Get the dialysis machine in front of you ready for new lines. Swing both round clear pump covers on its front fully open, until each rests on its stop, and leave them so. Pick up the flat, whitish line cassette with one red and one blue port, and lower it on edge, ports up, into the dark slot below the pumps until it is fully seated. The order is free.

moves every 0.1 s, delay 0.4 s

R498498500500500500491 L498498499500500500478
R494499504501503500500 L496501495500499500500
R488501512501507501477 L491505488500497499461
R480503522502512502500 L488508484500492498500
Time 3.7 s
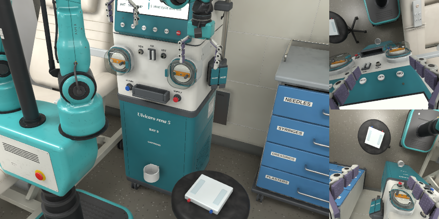C531 R529609506500600500410500544116e432520472 L453594585500600500410500544116e366523523

R474504530503516502473 L488509484500486496479
R470505534504519502500 L491511487500481495500
R470506535504521503482 L493512489500479495477
R471507535505521503500 L494513490500478495500
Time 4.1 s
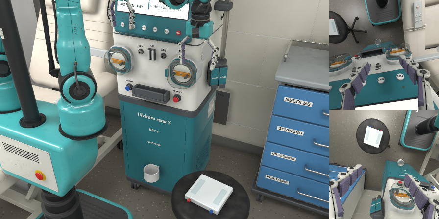C531 R527610509499600501412499548094e431520471 L452595583500600500409500542076e365523522

R473507533505521504483 L495513491500478495480
R474507532505521503500 L496514493500478495500
R476507531504521503482 L496515494500479495500
R477508530504521503500 L498516496500479495500
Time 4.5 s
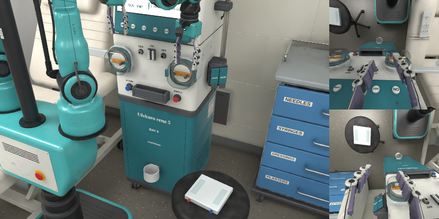C531 R516613522497600506428494569064e428520470 L449600578506600501402506517043e358521517

R479508529505521504490 L499516497500479495500
R480507528505521504500 L500517498500478494500
R482507527505521503500 L500517499500478494500
R483507525504521503500 L501517500500478495500
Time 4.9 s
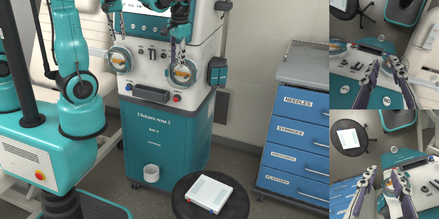C531 R508616533496599511448488585035e427520470 L448606576512599504401512491028e355520514

R484508524504521503500 L502517501500479495500
R486508523504521503500 L504518502500479495500
R488509522505521503500 L504518503501479495500
R489509521505521503500 L505517504501478495500
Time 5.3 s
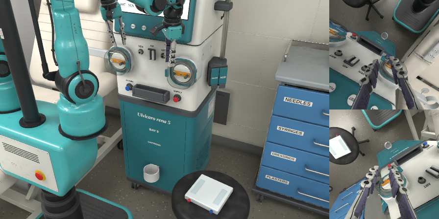C531 R502619543496598518472482594028e428520470 L449612576517598507408518465028e354520513

R491508520505521503500 L505516505500478495500
R492508519504521503500 L506516506500478494500
R494509518504521503500 L506516507500479495500
R495509516504521503500 L507515507500479495500
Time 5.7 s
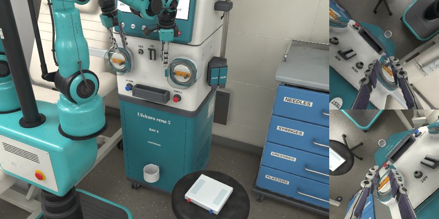C531 R499622550497597523494477597028e428520471 L450618577520597512419523446028e355520514

R497509515504521503500 L508514507500479495500
R498508513504520503500 L507512507500480495500
R498507510504517502500 L506510507501483496500
R499504506503511501500 L504506504501488497500
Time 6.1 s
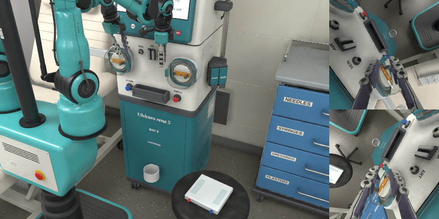C531 R496626558501596528523473593028e430520473 L453625579522596518441528425028e359521516

R499501503501506501500
L499500500500498499500
hold
hold
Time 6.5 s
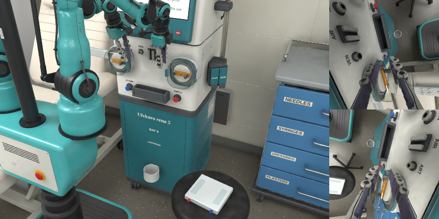C531 R496629562504595531542470586028e431520474 L456629582522595523458530414028e362522518

hold
L499498499
R498498499
R498497499 L498496499
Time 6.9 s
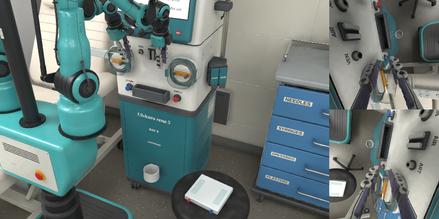C531 R496630562504595531545470584028e432520475 L456630582522595524461531413028e363522519

hold
R498497499 L498497499
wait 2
R500507501500500499500 L500506502500500501500
R502515503500500498500 L501514504501500502500
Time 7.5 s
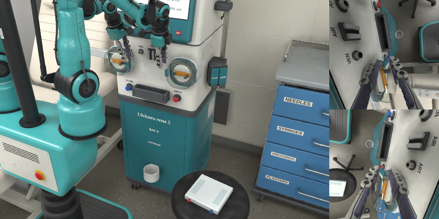C531 R496629562505595531545470584028e432520475 L456629582522595524461531413028e363522518

R504520505500499497500 L501519506
R504519505 L501518506501500502500
R503515503499500498500 L499514505
R502510501 L499510504
R501506501500500499500 L498506503
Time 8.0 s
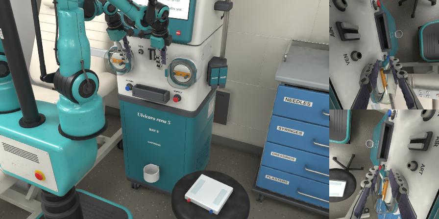C531 R496633563506595532545469584028e434520478 L456633583521595524461531413028e366523520

R500503500 L498503502
L499501500
hold
hold
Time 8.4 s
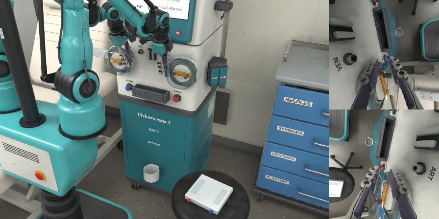C531 R498639564508595531544469584028e437521481 L456638585520595525460531414028e370524523

R499498500500500500472 L499498500500500500472
hold
hold
hold
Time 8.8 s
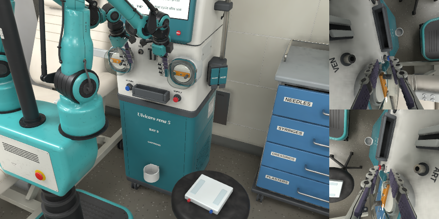C531 R498639564508595531543469585028e438521482 L456639585520595525460531414028e370524523

hold
hold
hold
hold
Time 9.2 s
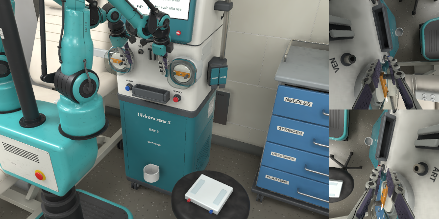C531 R498639565507595531543469585014e438521482 L457639585520595524460530413014e370524523

R498499495501498499500 L496498497502502500500
R497499492501495499500 L494498494502505499500
R497499487501491499500 L490498490502509500500
R496499481501488499500 L486499486501512500500
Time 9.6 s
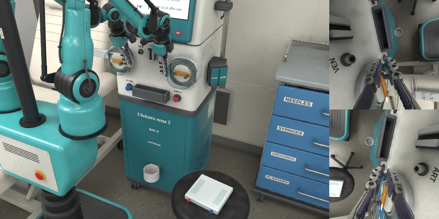C531 R498639565507595530543470585014e438521482 L457639585519595523460529413014e370524523

R498499478501484500500 L482498484501516500500
R499499475501481500500 L479498484501519499500
R500499472500479500500 L476498483500521499500
R502499471500478500500 L475498484500522500500
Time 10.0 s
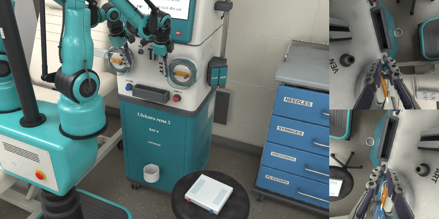C531 R498639562505595530536470588014e437521481 L455639583520595522453529417014e368523522

R504498471499478501500 L474498486499522500500
R506498472499478501500 L473498488499522500500
R508498472499478501500 L472498490499522501500
R510498473499478500500 L470498491499522501500
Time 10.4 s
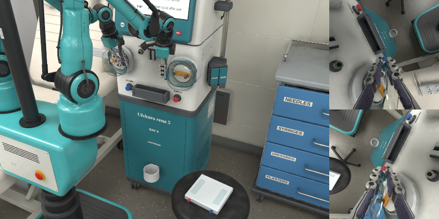C531 R498639553498595530514471595014e437521478 L448639578525596516434529430013e361521519

R512498474499478500500 L470498494500522501500
R513498475499478500500 L470498496500522501500
R515498476499478500500 L470498498500522501500
R517498477499478500500 L470498500500522501500
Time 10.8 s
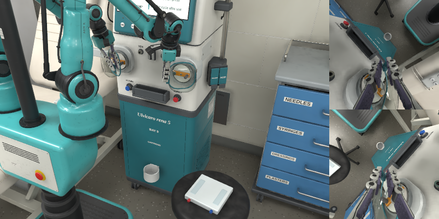C531 R500639545490596526490473596013e438521478 L440639574526596508419526448013e357521516

R518498478499478500500 L470498502500522501500
R520498480499478499500 L471498504500522501500
R521498481499478499500 L471498506500522501500
R522498483499478499500 L471498508500522501500
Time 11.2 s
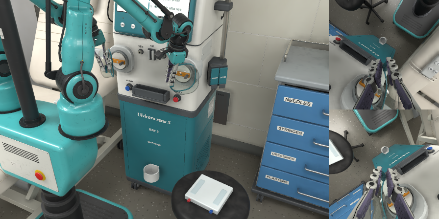C531 R505639535484597520460475588013e443522479 L429639572525597499406524477012e352520514

R523498485499478499500 L472498510500522501500
R524498486499478499500 L473498512500522501500
R525498488499478500500 L474498514500522501500
R525498490499478500500 L475498515500522502500
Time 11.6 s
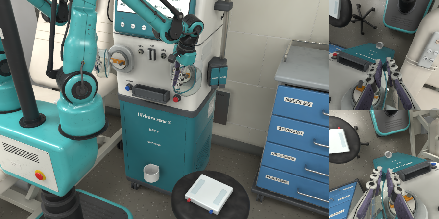C531 R513639528481597513437478574012e448523481 L419639574521597492402522504012e351520514

R526498492499478499500 L476498517500522502500
R526498494499479499500 L478498518500522502500
R523498496499481499500 L481498517500519501500
R518498497499485500500 L485498514500515500500
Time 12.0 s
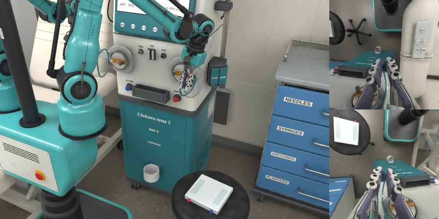C531 R522639524480598505418480554012e455525483 L410639578517598487407520531012e352520516

R510498498 L491498509500509500500
R504498499500497501500
hold
hold
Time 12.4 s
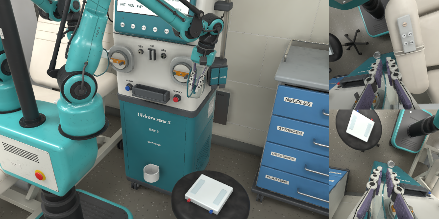C531 R531639522481598499407483531012e460527485 L403639584510598485418517554011e353521519

hold
R501498499500500501518 L497498502500499499519
hold
hold
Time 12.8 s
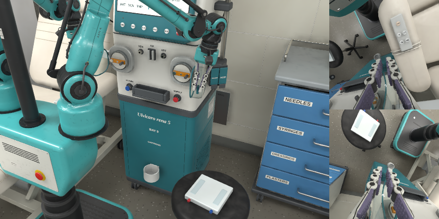C531 R532639522482598498405483527012e461528485 L402639585509598484421517559011e354521520

R500498499 L498498501500500499500
hold
hold
R497499493 L497498495
R494501481 L494497489
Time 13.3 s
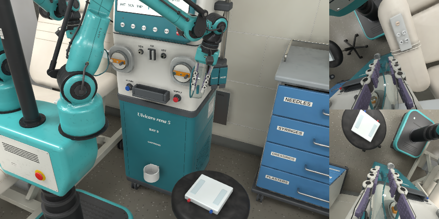C531 R533639522481598498405482526030e461528485 L401639586509598484420517558030e353521520

R491505465501503499503 L490495480
R491511450503507497500 L488493471
R494518443505509497500 L488491466
R498524441505510496500 L490491463
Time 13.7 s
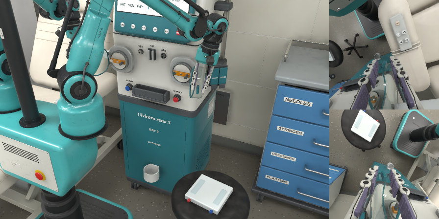C531 R533639521481598498405482526030e461528484 L401638585510598484421517558031e353521519

R502528442504510497500 L493491463
R505531444503509497500 L496491463
R507533445503508497500 L498491462
R508534446502508497500 L500490462
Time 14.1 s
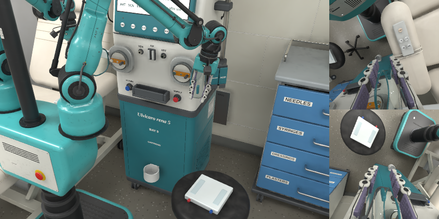C531 R530643506483598502407483532033e458526479 L398637577510598484421517558031e348520511

R509535447502507498500 L502491465
R511537448502507498500 L503492470
R512538449502506498500 L502494479
R513539450502506498500 L501496488
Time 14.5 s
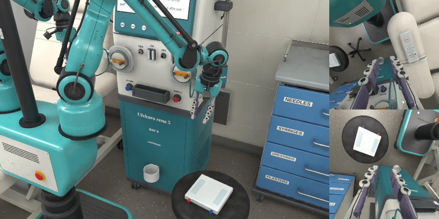C531 R532656484488599510411484542033e466529472 L396633562510598484421517558031e338521496

R513539450502506498500
R514539451501506498500
R514536455501505498500
R512531462501504498500 L498499500
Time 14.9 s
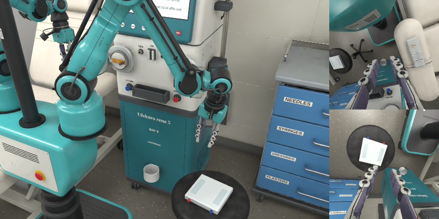C531 R536670466491598515414485549033e478536463 L397631553510598485421517558031e332523490

R508522473501503499500
R504511485
hold
hold
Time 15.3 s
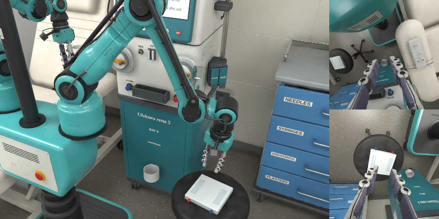C531 R541684450494598518417485554033e489547452 L398631552510598484421517558031e332523490

hold
hold
hold
hold
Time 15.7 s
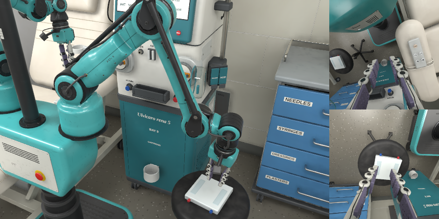C531 R543688444495598519418485556033e491550450 L397631552510598484421517558031e332523490

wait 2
R499500500 L499501500
R499505500e501507500 L499506500e501506501
R499512500e500514500 L499513500e500514501
R499520500e501522500 L498521500e500521501
R499527500e503528499 L498527499e502523503
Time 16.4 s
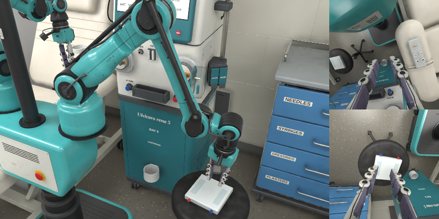C531 R543688444495598518418485556033e491550450 L397631552510598484421517558031e332523490

R499528500e503529499 L498528499e502524503
R499526500e502528500 L499526500e501524502
R499523500e500526500 L499524500e500525501
R499522500e500525500 L499524500e500526500
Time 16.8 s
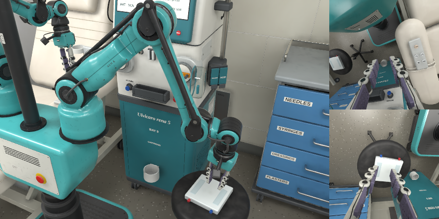C531 R543695444495598518418485556033e491557450 L397638552510598484421517558031e332529491

R499523499e500526500 L499524499e499526500
R499524499e501527500 L499525499e500526501
R499525499e501527500 L499525500e500526500
R499524500e500526500 L498524500e500526500
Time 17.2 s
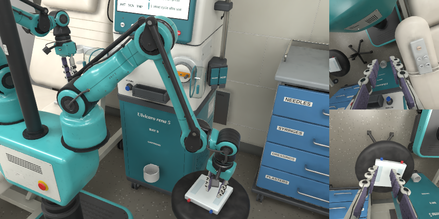C531 R543704444495598518418485556033e492564450 L397646552510598484421517558031e333535491

R499523500e500525500 L499523500e500525500
R499522500e500524500 L499522499e499525500
R499519500e498522501 L499519499e498525498
R500513500e496517501 L499513500e496523496
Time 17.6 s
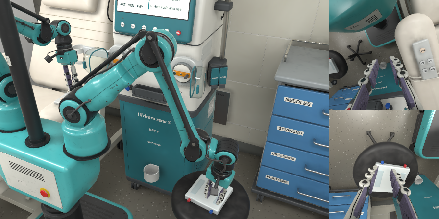C531 R543713444495598518418485556033e492573450 L397656552510598484421517558031e333544491

L498506500e497515497
hold
hold
hold
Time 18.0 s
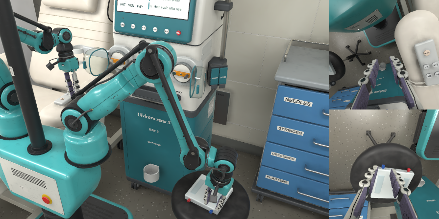C531 R543721444495598518418485556033e491583450 L398664552510598484421517558031e332555491

R498508501
R497518503500500499500
R497526504
R498527505
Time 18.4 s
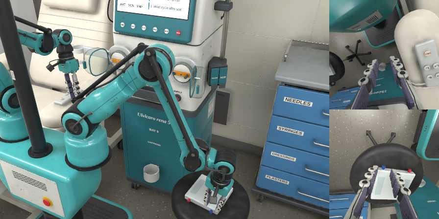C531 R543722445495598518418485556033e491584450 L397664552510598484421517558031e332557490

R498523505
R499519506
R500513505
R501508505
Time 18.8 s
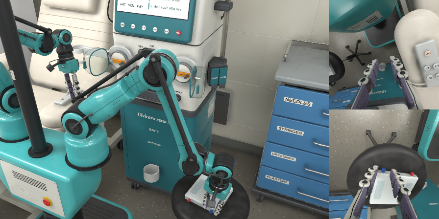C531 R542730446496598518418486556033e495589449 L397665552510598484421517558031e332557490

R502503504
R501500503
R501501502500500500467
hold
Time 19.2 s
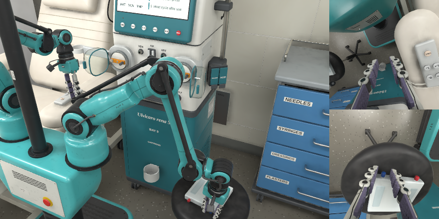C531 R542736448496598518418486556033e499594449 L397665552510598484421517558031e332557490

hold
R499499501
hold
hold
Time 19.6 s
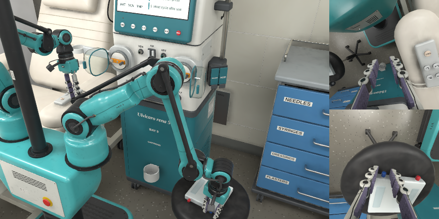C531 R543736448496598518418486556013e499594450 L397665552510598484421517558031e332557490

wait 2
R499494500
R499488500
R499477500
R499469500
R499463500
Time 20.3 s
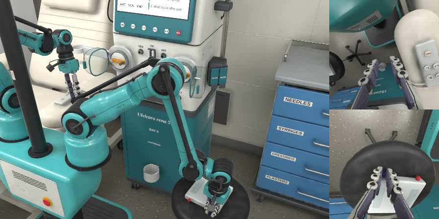C531 R543736449496598518418486556011e499594450 L397665552510598484421517558031e332557490

R499461500
R499464500
R499469500
R499480499
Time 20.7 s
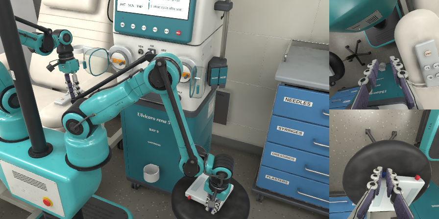C531 R543730449495598517418486556011e496589451 L397665552510598484421517558031e332557490

hold
hold
hold
R497490500497496498500
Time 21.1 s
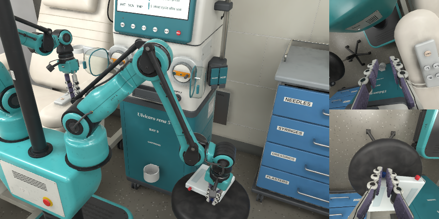C531 R543718449495598517418486556011e489581453 L397665552510598484421517558031e332557490

R494482501494492497500
R490473504490487495500
R487469506488485494500
R484467510487483493500
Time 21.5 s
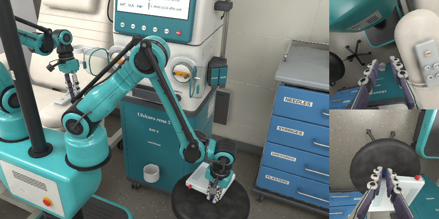C531 R543716448496599517418487555011e487579454 L397665552510598484421517558031e332557490

R483467512487483492500
R481467516488483492500
R480467518488482492500
R479467521488482492500
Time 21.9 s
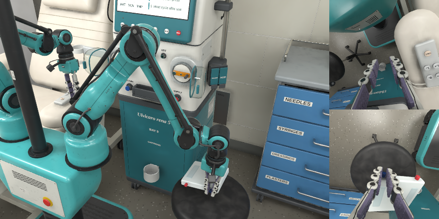C531 R539706450500600502409499542011e477569461 L397665552510598484421517558031e332557490

R478467523489482492500
R477467526489482491500
R476468528490482491500
R475469530490482491500
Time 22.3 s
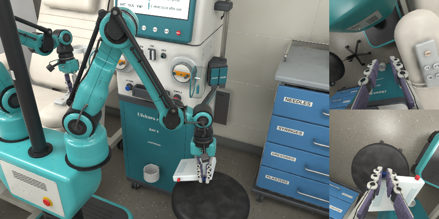C531 R533695457511599487403513520011e461560468 L397665552510598484421517558031e332557490

R475469532491482491500
R475469533491482491500
R474469534491481490500
R474470535491481490500
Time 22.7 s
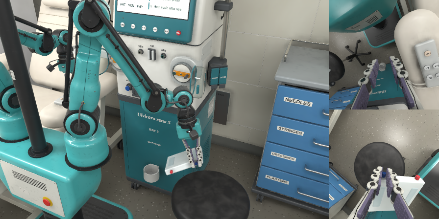C531 R526686465523595478403524499011e446555471 L397665552509598484421517558031e332557490

R474471537492481490500
R474472538493481490500
R474473539493481490500
R474473540493481490500
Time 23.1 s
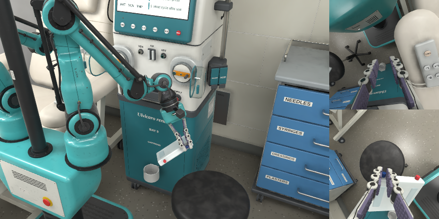C531 R516674479541587473410534471011e420554467 L397665552509598484421517558031e332557490

R474473540493481490500
R474474541493481490500
R474474541493480489500
R474475542493480489500
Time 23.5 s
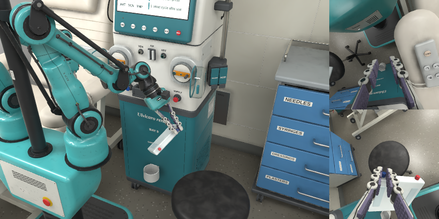C531 R507664492557578476424540448011e407557452 L397665552510598484421517558031e332557490

R475476542494481489500
R475477543494481490500
R476477543494481490500
R476478543494481489500
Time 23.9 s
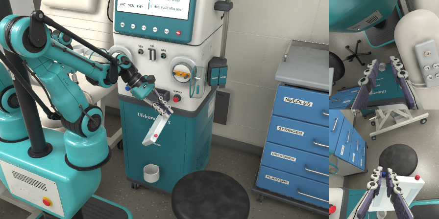C531 R498656507572568485445543429011e410561438 L397665552510598484421517558031e332557490

R476479542494481489500
R477480542494481489500 L500499499
R477480542495481489500
R478481541495480488500
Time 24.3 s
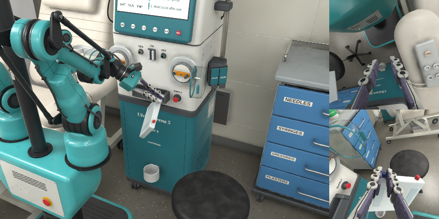C531 R490648522582557498468543415011e421560436 L397665552510598484421517558031e332557490

R479482540495480488500
R480483539495480488500
R481484538496481488500
R481485537496481488500
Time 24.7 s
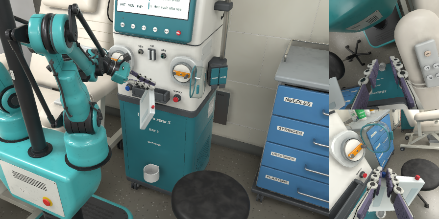C531 R482641537588545514495539408011e428558442 L397665552510598484421517558031e332557490

R482486536496480488500
R483488535496480488500
R485488534497480488500
R486489533497481488500
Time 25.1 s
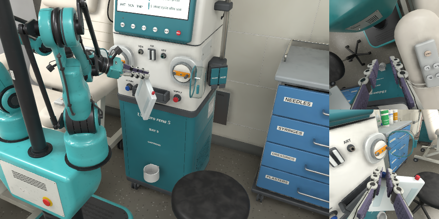C531 R476636551588533533522532408011e430556448 L397665552510598484421517558031e332557490

R487491531497481488500
R488492529497481487500
R490493527498480487500
R492494525498480487500
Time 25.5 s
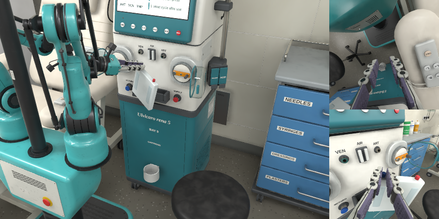C531 R471633562583524550544525414011e430555452 L397665552510598484421517558031e332557490

R493496523498481487500
R495497519498484489500
R496498515499487491500
R498499508499492494500
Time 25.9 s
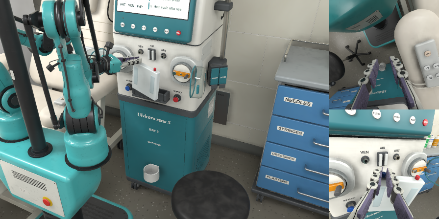C531 R467631573573514567566513426011e429554458 L397665552510598484421517558031e332557490

R499499503500496497500
hold
hold
hold
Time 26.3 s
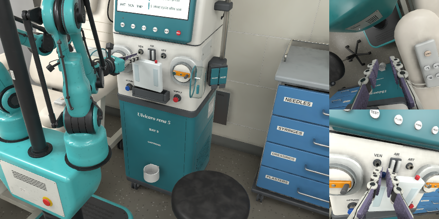C531 R465630580559506581581502441011e427553465 L397665552510598484421517558031e332557490

hold
hold
hold
R500498498
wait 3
R502499505499500499500
R504501510
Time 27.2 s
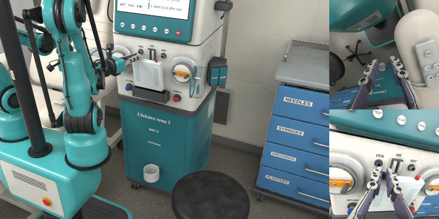C531 R465630580558506581581502442011e427553466 L397665552510598484421517558031e332557490

R505504511
R504506508
R503509504499501500500
R501512503
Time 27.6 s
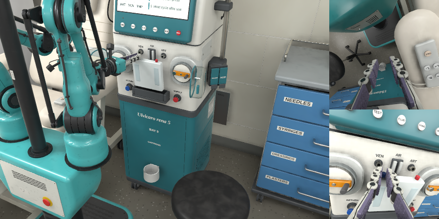C531 R466630581558506581581501442011e427553466 L397665552510598484421517558031e332557490

R502515504497500501500
R502517506496500502500
R503517506495500503500
R503517505495500502500
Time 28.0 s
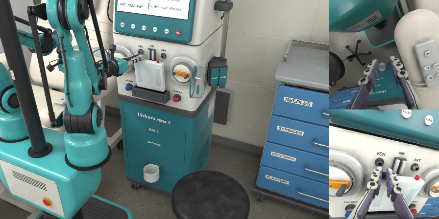C531 R467634584559507581581500441011e428554477 L397665552510598484421517558031e332557490

R502514504495500502500
R502511503
R501506501
R500502500
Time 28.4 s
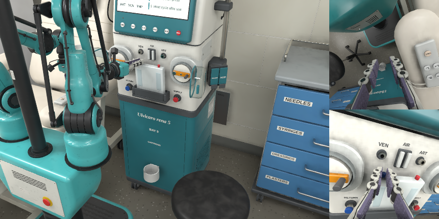C531 R468641586558512580581500441011e428555485 L397665552510598484421517558031e332557490

hold
hold
R499500500499500500510
R499497498
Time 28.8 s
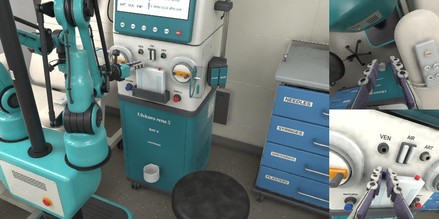C531 R469643587558514580581499441011e429555488 L397665552510598484421517558031e332557490

R497494495500500500500
R494491489500500500516
R489486477
R486482466
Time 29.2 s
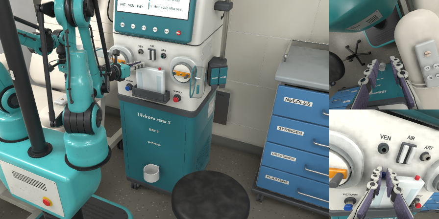C531 R469643587558514580581499441011e429555488 L397665552510598484421517558031e332557490

R487477460
R490475459
R494476464
R497480470
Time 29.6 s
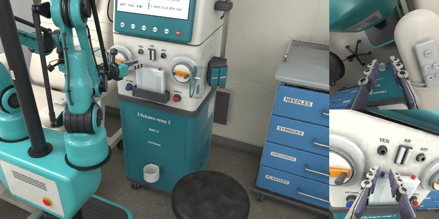C531 R466639581558515580581499441027e427554475 L397665552510598484421518558031e332557490

R499486482
hold
hold
hold
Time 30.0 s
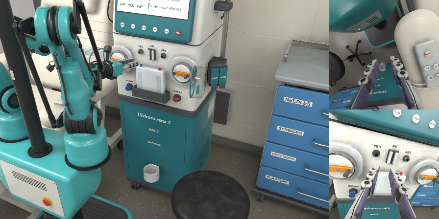C531 R463632568558515580581499441027e428558441 L397665552510598484421518558031e332557490

R499498499
hold
hold
hold
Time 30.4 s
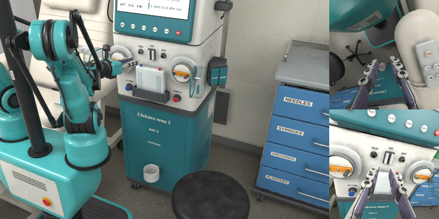C531 R463630566558515580581499441027e428561435 L397665552510598484421517558031e332557490

hold
R500499499
hold
hold
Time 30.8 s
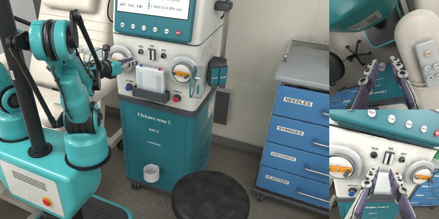C531 R463630566558515580581499441027e428561434 L397665552510598484421517558031e332557490

hold
hold
hold
hold
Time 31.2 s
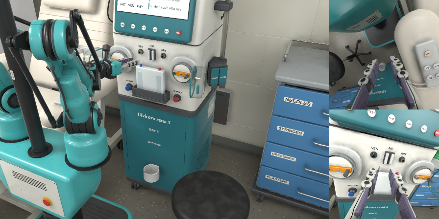C531 R463630566558515580581499441027e428561435 L397665552510598484421517558031e332557490

hold
hold
hold
hold
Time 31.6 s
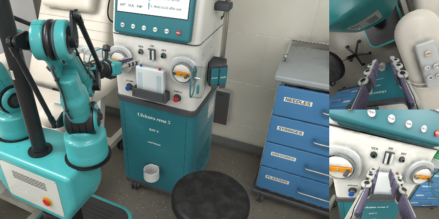C531 R463630566558515580581499441027e428561435 L397665552510598484421517558031e332557490

done
